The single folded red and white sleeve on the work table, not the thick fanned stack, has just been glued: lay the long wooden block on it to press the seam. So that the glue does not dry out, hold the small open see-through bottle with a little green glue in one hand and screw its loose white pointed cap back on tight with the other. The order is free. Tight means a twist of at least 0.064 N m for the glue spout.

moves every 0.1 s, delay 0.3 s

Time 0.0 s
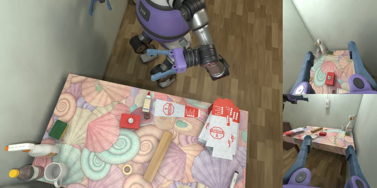C569 R440706450510507401404526492100e448751568 L505662344401507487487505599100e597726372

hold
Re493493506
Re483482515
Re479475520
Re479473519
Re479473517
Re481473514
Re483473512
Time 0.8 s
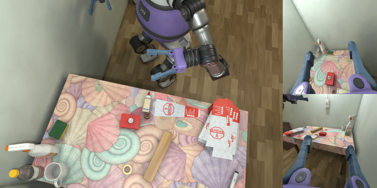C569 R440706450510507401404526492100e442744573 L505662344401507487487505599100e596726372

R500500498499499502462e485476509 L498501499500502500460
R500502499500500499500 L499500500500500500460
L500499501500499500460
L500500501500499500460
hold
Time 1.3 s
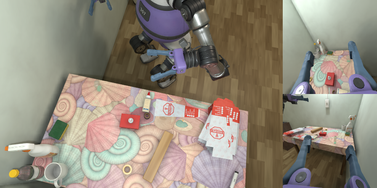C569 R440706450510507401404526492100e435734578 L505662343401507488488505599100e596726372

hold
hold
R500499499499499500500
R501499496498498500500
R501498492497498500500
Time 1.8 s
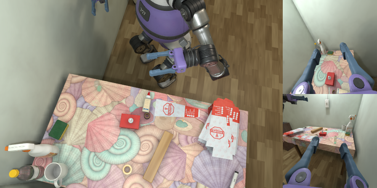C569 R440707450510507401404526492062e435735578 L505662344401507486487505599058e596726373

R500497488495497499500
R500496485492496499500e499508486
R498495483491496499500e499510482
R497495480490497498500e498510479
R496494476489499498500e498509476
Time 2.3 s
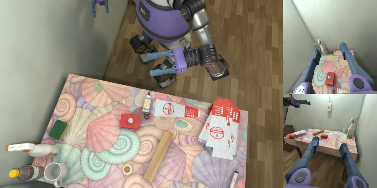C569 R441705446515500401404526486062e434736575 L505662344401507486487505599058e596726373

R493495473489501498500e498509473
R491497470489502498500e498508470
R489500467490504498500e498507468
R487505464493507498500e498505467
R486511461496510498500e498504466
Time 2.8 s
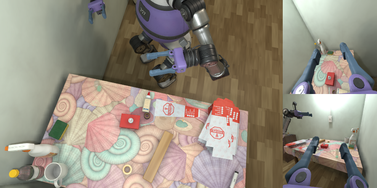C569 R439702433517480404406526478062e434741563 L505662344401507486486505599058e596726372

R487516459499511499500e497502465
R489522458502511500500e497499465
R491528458506512501500e498497465
R493534457511512502500e499494465
R498536459513510503500e500493466
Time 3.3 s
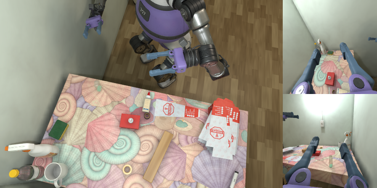C569 R432707411501470405404527490062e434745543 L505662344401507486486505599058e596726373

R503538463515508505500e500493468
R506539468516507506500e500492471
R507537472517505506500e501491473
R508534477516503506500e502492476
R509531482515501506500e502492480
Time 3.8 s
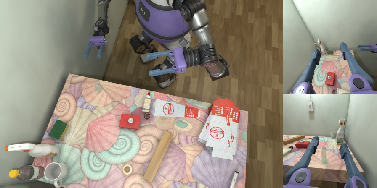C569 R431727389484490402403520513062e435743524 L505662344401507486486505599058e596726373

R509526486513500506500e502493483
R508521490511500505500e501494486
R506515493508500503500e501495490
R504509496505500502500e500497494
R502504498e500499497
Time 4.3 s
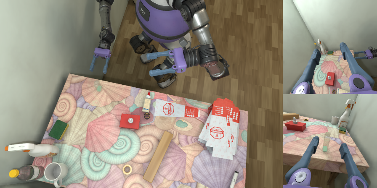C569 R436744378480515403402504521062e437739511 L505662344401507486486505599058e596726373

R500501500501500500500e500499499
R500500500
R500500500
hold
L494503498501506499500
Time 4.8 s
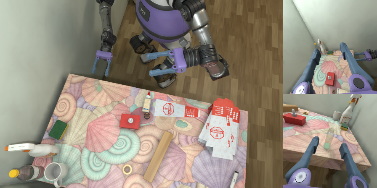C569 R437747376479521404402500521062e437738508 L505662344401507486487505599058e596726372

L486506494502514498500
L477508489504520499500
L470508486507525501500
L469505483509522502500
L470501481510515503500
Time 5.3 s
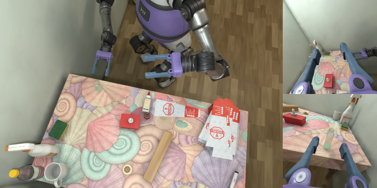C569 R437747376479521404402500521062e437738508 L500664342400509501501503600058e596724370

L471499482510507502500
L470499482510501500500
L469502483510497497500
L468506484510493494500
L468512485509489492500
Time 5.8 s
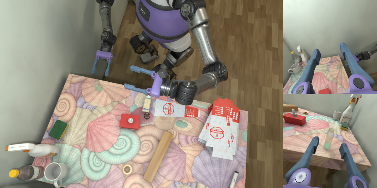C569 R437747376479521404402500521062e437738508 L484666332405502531530486594058e586711360

L470517487508487490500
L473523488507485488500
L477529488506483486500e499491497
L483534487505481485500
L490539487505480485500
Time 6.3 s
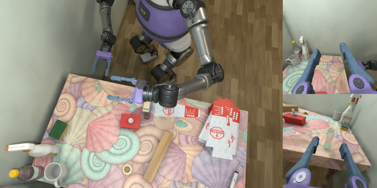C569 R437747376479521404402500521062e437738508 L467672323402511516511467594058e578705355

L498542487504479484500
L505545487503479483500
L511547488502479482500
L516548489502479481500
L521548491502480480500
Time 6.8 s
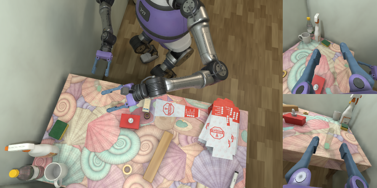C569 R437747376479521404402500521062e437738508 L461693315410540482466462586058e580700354

L524549494502482479500
L525547497504485478500
L525545501506487478500
L524541504508490478500
L521535506511494478500
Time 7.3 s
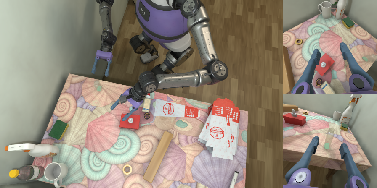C569 R437747376479521404402500521062e437738508 L472720311443570457427479565058e580699354

L516524506511498482500
L511513504509500488500
L507506502507500494500
L503502501504500497500
L501500500
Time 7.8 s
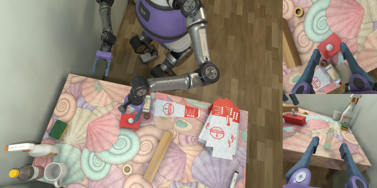C569 R437747376479521404402500521062e437738508 L483738313478591466415499553058e572703353

L500500500
hold
hold
R498508489500501500500 L499511497
R496516478500502500500 L498522495
R496516474 L497524494501500500500
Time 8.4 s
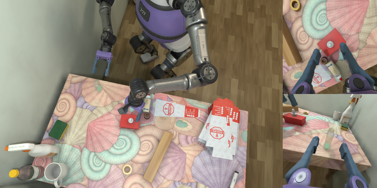C569 R437747376479521404402500521062e437738508 L485739313482594471415500553058e570703353

R495511477500501500500 L497519494
R495506480 L497515496
R496504483 L498513497
R497503489 L499509497
R499501495 L499504498
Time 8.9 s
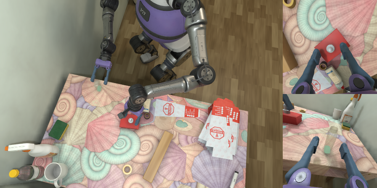C569 R435754365478521405403500523062e445738498 L483749311482594472415500553058e568706354

L499501500
hold
R500500500500500499460 L500500500500500500460
L500500500500500500460
L500500500500500500460
hold
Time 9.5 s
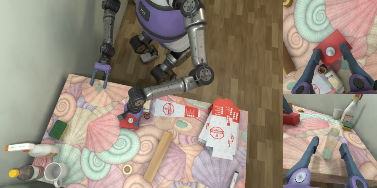C569 R434755361477521405403500523062e448736493 L483753310482594472415500553058e567708354

hold
hold
L500500500500500500461
R500500500500500500496
hold
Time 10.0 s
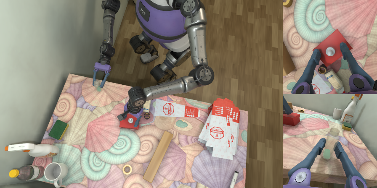C569 R434755361478521405403501523025e448735493 L483753310482594472415500553055e567708354

hold
L500498501
R500499500 L497488504
R500498500 L493477508
R500497500 L489474513499503501500
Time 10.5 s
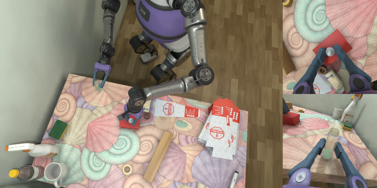C569 R434755361478521405403501523025e448735493 L483753310482594472415500553025e567708354

R500496500 L486475517499506501500
R500496500 L482478523499510502500
R500497500 L478482528498513503500
R500497500 L477485529497515504500
R499496500 L477488529497516504500
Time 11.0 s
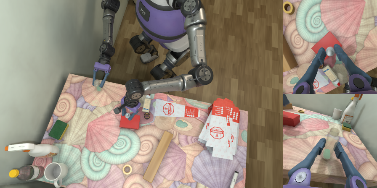C569 R434753360478521405403500523025e447735493 L478742315480594471418500557025e565706353

R499496500 L476490529498517504500
R500497500 L476490529498517504500
R500497500 L477490529497516504500
R500497500 L477490530497516504500
R500497500 L475490531498516504500
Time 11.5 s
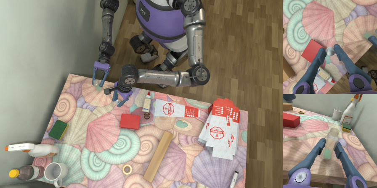C569 R434751360478521405403501523025e446734493 L465734331466590475438498578025e561706353

R500497500 L474491533498515504500
R500497500 L472495536498512503500
R501497500 L472500537499509502500
R500497500 L476503531499505502500
R500497500 L482504522
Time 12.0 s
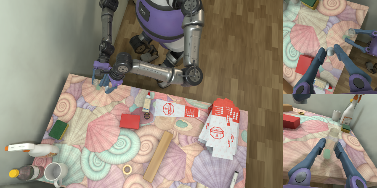C569 R434750360478521405403501523025e445733493 L451728348453586483464499593025e553708354

L490503512
L496501505
hold
hold
hold
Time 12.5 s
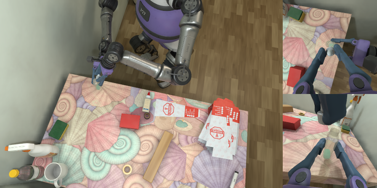C569 R434748361478521405403501523025e444732493 L440729363449585485472500596025e542711356

hold
L493503497
L486506495
L488508497
L494508499
L498507499
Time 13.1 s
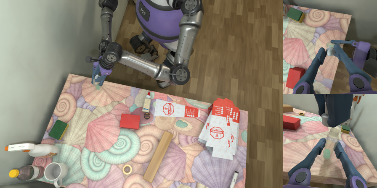C569 R434748361478521405403501523025e444732493 L437730362449585485472500596025e540711357

L499504500
L499502500
L498501500
L498501499
L497501499
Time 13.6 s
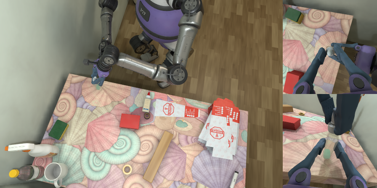C569 R434748361478521405403501523025e444732493 L435734361449585485472500596025e538712358

L497501499501500499500
L498501499501500498500
L499502499502500494500
L500503500503500489500
L501503500503500488500
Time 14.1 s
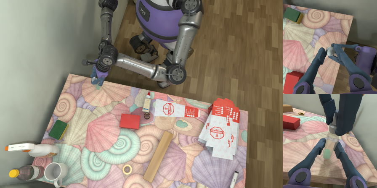C569 R434749361477521405403501523025e444732493 L433734361450586486472499596025e537712358

L501502501503500490500
R500500500500500501500 L501501501502500494500
hold
L500501500500500499500
hold
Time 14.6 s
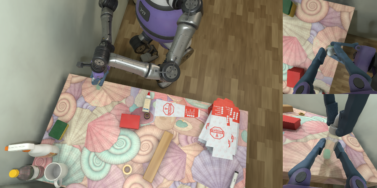C569 R434749361477521405403500523025e444733493 L434735361466593491472499596025e529709360

hold
R500499500 L501500500500500500521
hold
hold
hold
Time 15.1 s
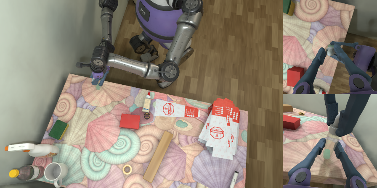C569 R434749361477521405403500523025e444733493 L434735361467594491472499596025e528709360

L500500500500500499500
L500501500501500494500
L501502500503500488500
L502501501504500485500
L502501501504500484500
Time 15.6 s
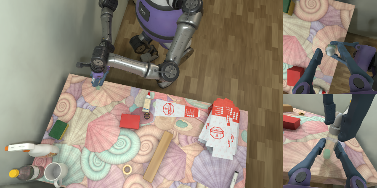C569 R434748361477521405403500523025e444733493 L434735361468595491472499596046e528708360

L502501501504500485500
L502501501504496487500
L501500500503478493500e489488504
L500500500501459498500
L500499499500450500500
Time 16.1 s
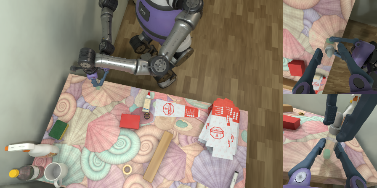C569 R434748361477521405403500523025e444733493 L435736362496600499471499596046e516703364

L500500500500449499500e501499500
L500500500500449499500
L500500500499449500500
L500501500500448500500
L500500500500449500500e501498499
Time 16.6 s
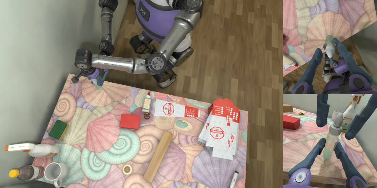C569 R434748361477521405403500523025e444732493 L435736361500600501411500545046e513700366

L500500500500449500500
L500499500500452500500e500498499
L500500501500471500500
L500500500500490500500
hold
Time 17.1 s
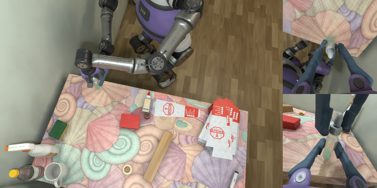C569 R434748361477521405403500523025e444732493 L435736362500600500413500451046e513700366

hold
L500500500500500500475
hold
hold
hold
hold
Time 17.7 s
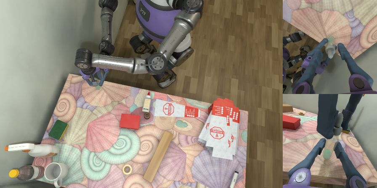C569 R434748361477521405403500523025e444733493 L435736362500600500423500436046e513700366

hold
L500500500500504500495
L500500500500521500500
L500500500500540500500
L500500500500548500500
L500500500500549500500
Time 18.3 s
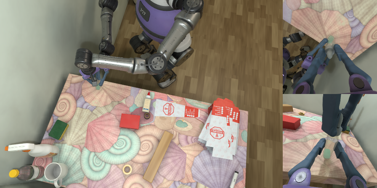C569 R434748361477521405403500523025e444733493 L435736362500600500421500438025e513700366

L500500500500549500500
L501500500500549500500
L501500500501549501500
L500500500501550501500
L500500500500550500500
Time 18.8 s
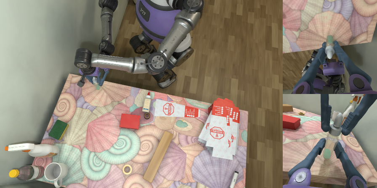C569 R434748361477521405403500523025e444733493 L435736362500600500402500520025e513697365

L500500500500549500500
R499500500 L500500500501549501500
L501500500501550501500
L501500500500550500500
L501500500500549500500
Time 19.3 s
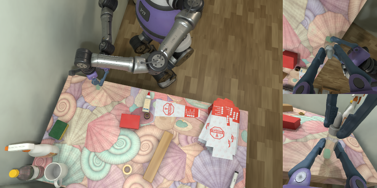C569 R434748361477521405403499523025e444732493 L435736362500600500459500591025e514695364

L500500500501549500500
L501500500501549500500
L501500500500550500500
L501500500500550500500
L501500500500549499500
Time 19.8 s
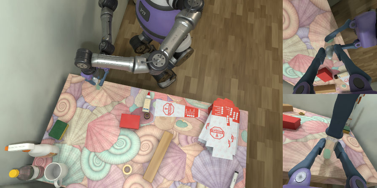C569 R434748361477521405403499523025e444732493 L435737362500600500551500586025e514693363

L501500500500549499500
L500500500500549500500
L501500500500550500500
L501500500500550499500
L501500500500549499500
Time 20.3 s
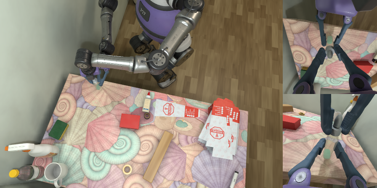C569 R434748361478521405403500523025e444732493 L435737362500600500600500509025e515691363

L500500500500549500500
L500500500500546500515
L500500500500528500500
L500500500500510500500
hold
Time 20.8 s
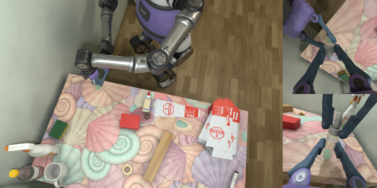C569 R434748361477521405403500523025e444733493 L435737362500600501565501424025e515690363

hold
hold
L500500500499496500500
L500500500500477500500
L500500500500457500500
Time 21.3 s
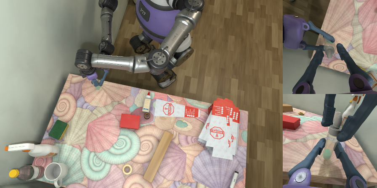C569 R434748361477521405403500523025e444733493 L435737362500600501544501410040e515690363

L500500500500448499500
L500500501500447499500e499506502
L500500500500446500500
L500500499500446500500
L500500500500446500500
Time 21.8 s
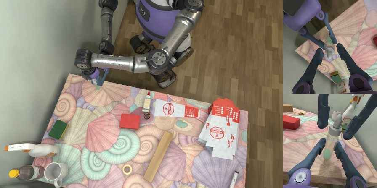C569 R434748361477521405403500523025e444733493 L435737362500600500589500455040e515690363

L500500500500447500500
L500500500500447500500
L500500500500446500500
L500500500500446500500
L501500500500447500500
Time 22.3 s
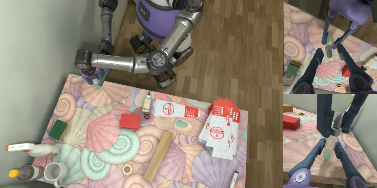C569 R434748361477521405403500523025e444732493 L435737361500600500585500553040e514693363

L501500500500447500500
L500500500500447500500
L499500500500447500500
L500500500500446500500
L500500500500446500500
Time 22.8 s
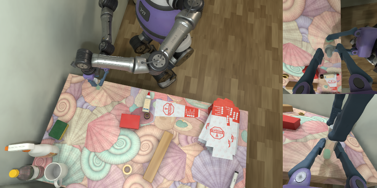C569 R434748361477521405403500523025e444732493 L435737361500600500498500600040e514694363

L500500500500447500500
L500500500501447500500e498506502
L500500500501446500500
L500501500500446499500
L500501501500447499500
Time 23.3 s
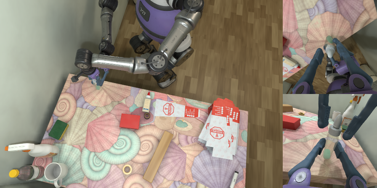C569 R434748361477521405403500523025e444732493 L435737361500600500413500550040e514696364

L500500500500447500500
L500499500500450500500
L500500500500469500500
hold
hold
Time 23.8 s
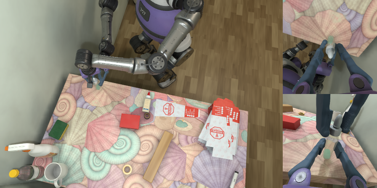C569 R434748361477521405403500523025e444732493 L435737361500600501412500452040e513699365

L500499500500500500482
hold
L500500500
hold
hold
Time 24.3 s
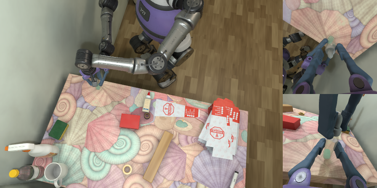C569 R434748361477521405403500523025e444732493 L435737362500600501422500437040e513700365

hold
L500500500500504499496
L500500500500523500500
L500500500500543500500
L501500500500551500500
L500500500500553501500
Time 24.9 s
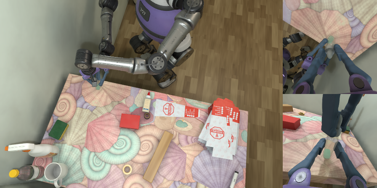C569 R434748361477521405403500523025e444732493 L435737362500600501421501439025e513699365

L500500500500553501500
L500501500500553500500
L500500500500554500500
L500500500500554500500
L501500500500553501500e501499498
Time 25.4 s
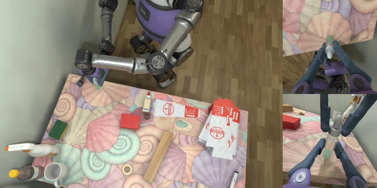C569 R434748361477521405403499523025e444732493 L435737361500600500404500527025e514697364

L501501500501553501500
L500500500501554500500
L500500500501554500500
L501500501501553500500
L501500500500553500500
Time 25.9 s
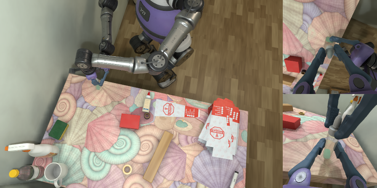C569 R434749361477521405403499523025e444732493 L435737361500600500474500597025e514695364

L501500500500554500500
L501501500501554500500
L501501500501553499500
L501500500500553499500
L501500500500553500500
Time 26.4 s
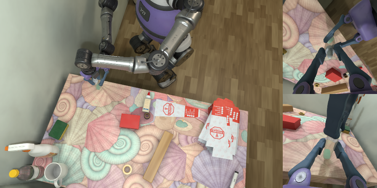C569 R434748361478521405403500523025e444732493 L435737362499600500570501572025e515693363

L501500500500553500500
L501500500500554499500
L501501500499554499500
L501501500499554500500
L501500500500550500500
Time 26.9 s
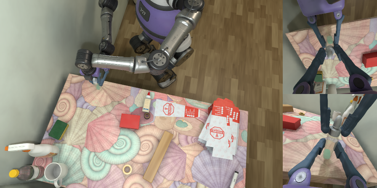C569 R434748361478521405403500523025e444732493 L435737362499600501598501478025e515691363

L500500500500531499500
hold
L500500499499503500500
hold
hold
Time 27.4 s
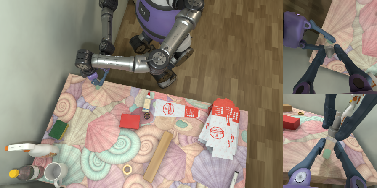C569 R434748360476521405403500524025e444733493 L435737362500600501546501411026e515690363

L500500500500500500527
hold
hold
hold
hold
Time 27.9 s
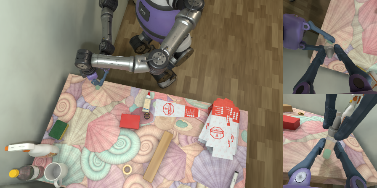C569 R434748360477521405403500524025e444733493 L435737362500600501545501410026e515690363

hold
R500501500 L500498500
R499508500 L500489500
R499514501 L500478500500500500532
R499513501 L500467500
R500510501 L502463498500498500500
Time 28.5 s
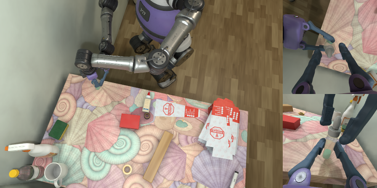C569 R434749361477521405403500523025e444733493 L435736362500600500544500410052e515690363

R500506501 L509477491499490500500
R500503500 L518497481498479501500
L525507472498469502500
R500501500500500500537 L529508468498462503500
L531508468498460503500
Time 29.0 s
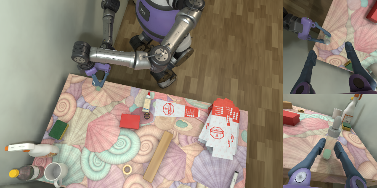C569 R434754361477521405403500523025e447735493 L438722359500600499554499416084e516683362

L532509467498459503500
L531509467498459504500
R500499501 L531509467499459504500
R502497509 L531508467499460505500
R504494519 L531508467499460506500
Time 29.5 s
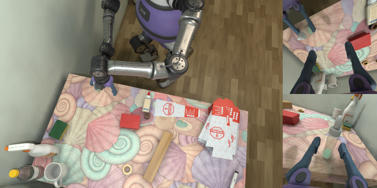C569 R434755361477521405403500523062e447735493 L455727341496600493597502474084e533686354

R507490529e486512530 L531508467499459506500
R509486535e485511534 L531508467499459506500
R508485529 L531508467500460507500
R506487518 L531508467500460508500
R503493508 L532509467500460508500
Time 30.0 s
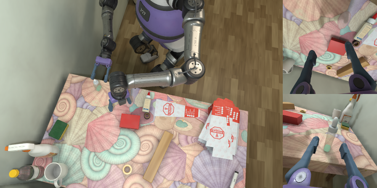C569 R436751371477521405403500523062e443739501 L472732323494599487586512550084e551689350

R501497502 L531508467500460509500
R500499500 L531508467500460509500
L531508467501461510500
L531508467501461511500
L531508467501461511500
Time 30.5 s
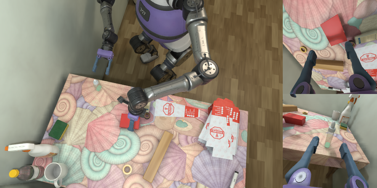C569 R438747378477521405403500523062e438740510 L490736305490598481523521595084e566690350

L531508467502461511500
L531508467502461511500
L531508467502461512500
L530508469502463512500
L525506474501472510500
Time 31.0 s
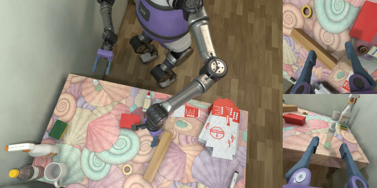C569 R438747378477521405403500523062e438740510 L508741286487596475448515584084e576691352

L518505481500482506500
L510502489500491503500
L504501496500497501500
hold
hold
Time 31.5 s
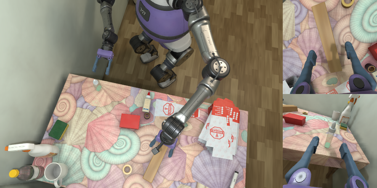C569 R438747378477521405403500523062e438740510 L521744272485594470411501546084e579692353

L499500500500500500500
hold
L499502499
L498513497
L496525494
L496529492
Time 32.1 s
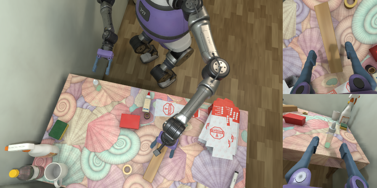C569 R438747378477521405403500523062e438740510 L522744272485594470410500544084e579692353

L496527492499501500500
L497523492
L497519493
L497512496
L499505499
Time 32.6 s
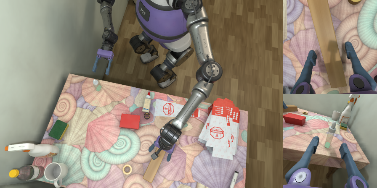C569 R438747378477521405403500523062e438740510 L520757268485594469411500545084e573696352

L500501500
hold
L500500500500500500460
L500500500500500501460
L500500500500500500460
L500500500500500500460
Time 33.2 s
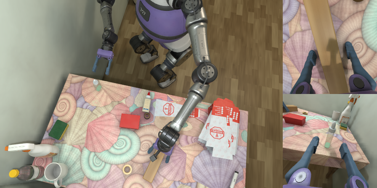C569 R438747378477521405403500523062e438740510 L519762267485594469411500545084e568699352

L500500500500500500476
hold
L501498500
L502486504
L504473509
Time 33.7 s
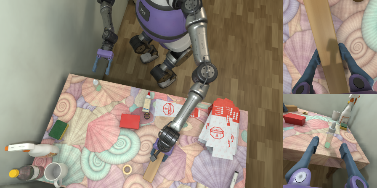C569 R438747378477521405403500523062e438740510 L519762267484594469411500545049e568699352

R500499501 L507464515500503501500
L509463519500507500500
L509470522500512500500
L509478524501516500500
L510486523501517500500
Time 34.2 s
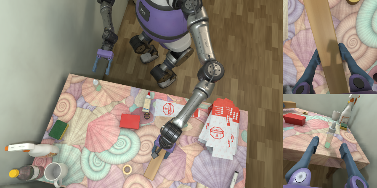C569 R438747378477521405403500523062e438740510 L521753271484594469412500547049e576695352

L509491522500517501500
L508495521500518501500
L508496520500518500500
L508497520500517500500
L509498520501517500500
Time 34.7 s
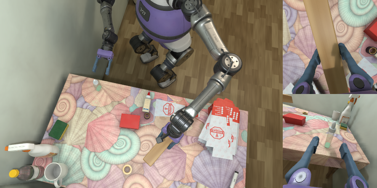C569 R438747378477521405403500523062e438740510 L526742283476594475428500570049e592687357

L509498520500517500500
L508498519500517500500
L508497520500517500500
L509497520500517500500
L510498521500517500500
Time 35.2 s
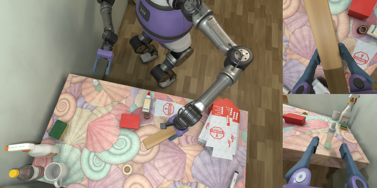C569 R438747378477521405403500523062e438740510 L530742294469594484456500590049e601682362

L510499522501517500500
L511499525501518499500
L513500529500517499500e516493513
L517502536500514500500
L519503541500512501500
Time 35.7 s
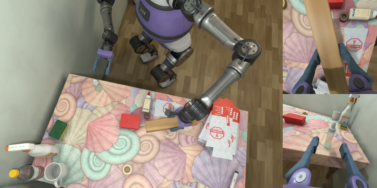C569 R438747378477521405403500523062e438740510 L535741306465594496488500599049e608677366

L517505537500507500500
L512504527
L507502515
L503500506501500500500
hold
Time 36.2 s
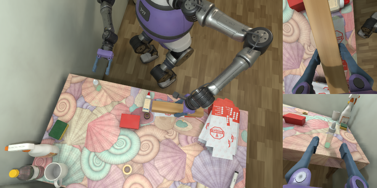C569 R438747378477521405403500523062e438740510 L544743325466594503513501599049e618670377

hold
hold
L502512500
L503526500499501501500
L502531500
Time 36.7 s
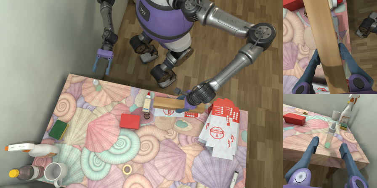C569 R438747378477521405403500523062e438740510 L546744329466594504513500599049e620668379

L501529500500501500500
L500522500
L500514500
L500506501
L501502500
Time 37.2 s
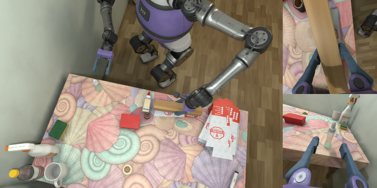C569 R438747378477521405403500523062e438740510 L546759329465594505514500599049e618670376

hold
hold
hold
L500501501500500501533
hold
L500500500
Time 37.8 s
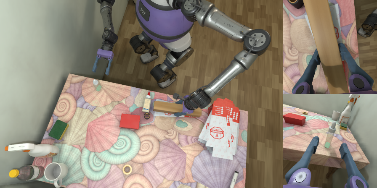C569 R438747378477521405403500523062e438740510 L546762329466594505514500599049e617671375

hold
hold
hold
L502494500
L507483499
L510473499
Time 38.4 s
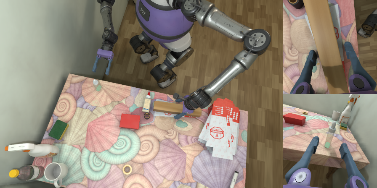C569 R438747378477521405403500523062e438740510 L546762329465594505514500599082e617671375

L510467499e512493515
L510463499e512493516
L510459499e510493515
L508461499e508494512
L506468499
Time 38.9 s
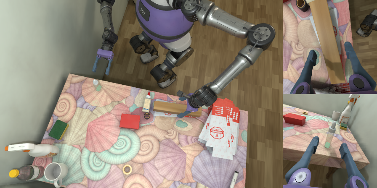C569 R438747378477521405403500523062e438740510 L550751329465594504514501599082e621668380

L504479499
L502491500
hold
hold
hold
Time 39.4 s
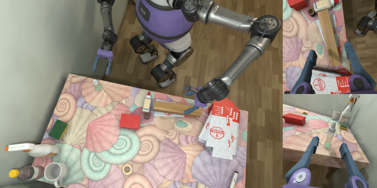C569 R438747378477521405403500523062e438740510 L554732328465594504514501599082e624665386

hold
hold
hold
hold
hold
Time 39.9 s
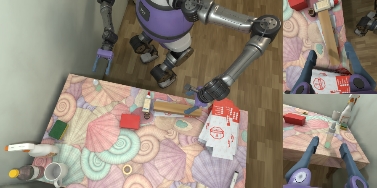C569 R438747378477521405403500523062e438740510 L554732328465594505514500599082e624665386

hold
hold
hold
hold
hold
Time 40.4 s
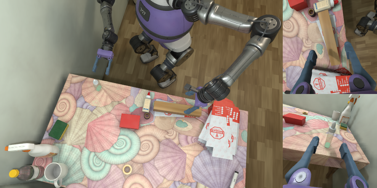C569 R438747378477521405403500523062e438740510 L554732328465594505514500599082e624665386

done
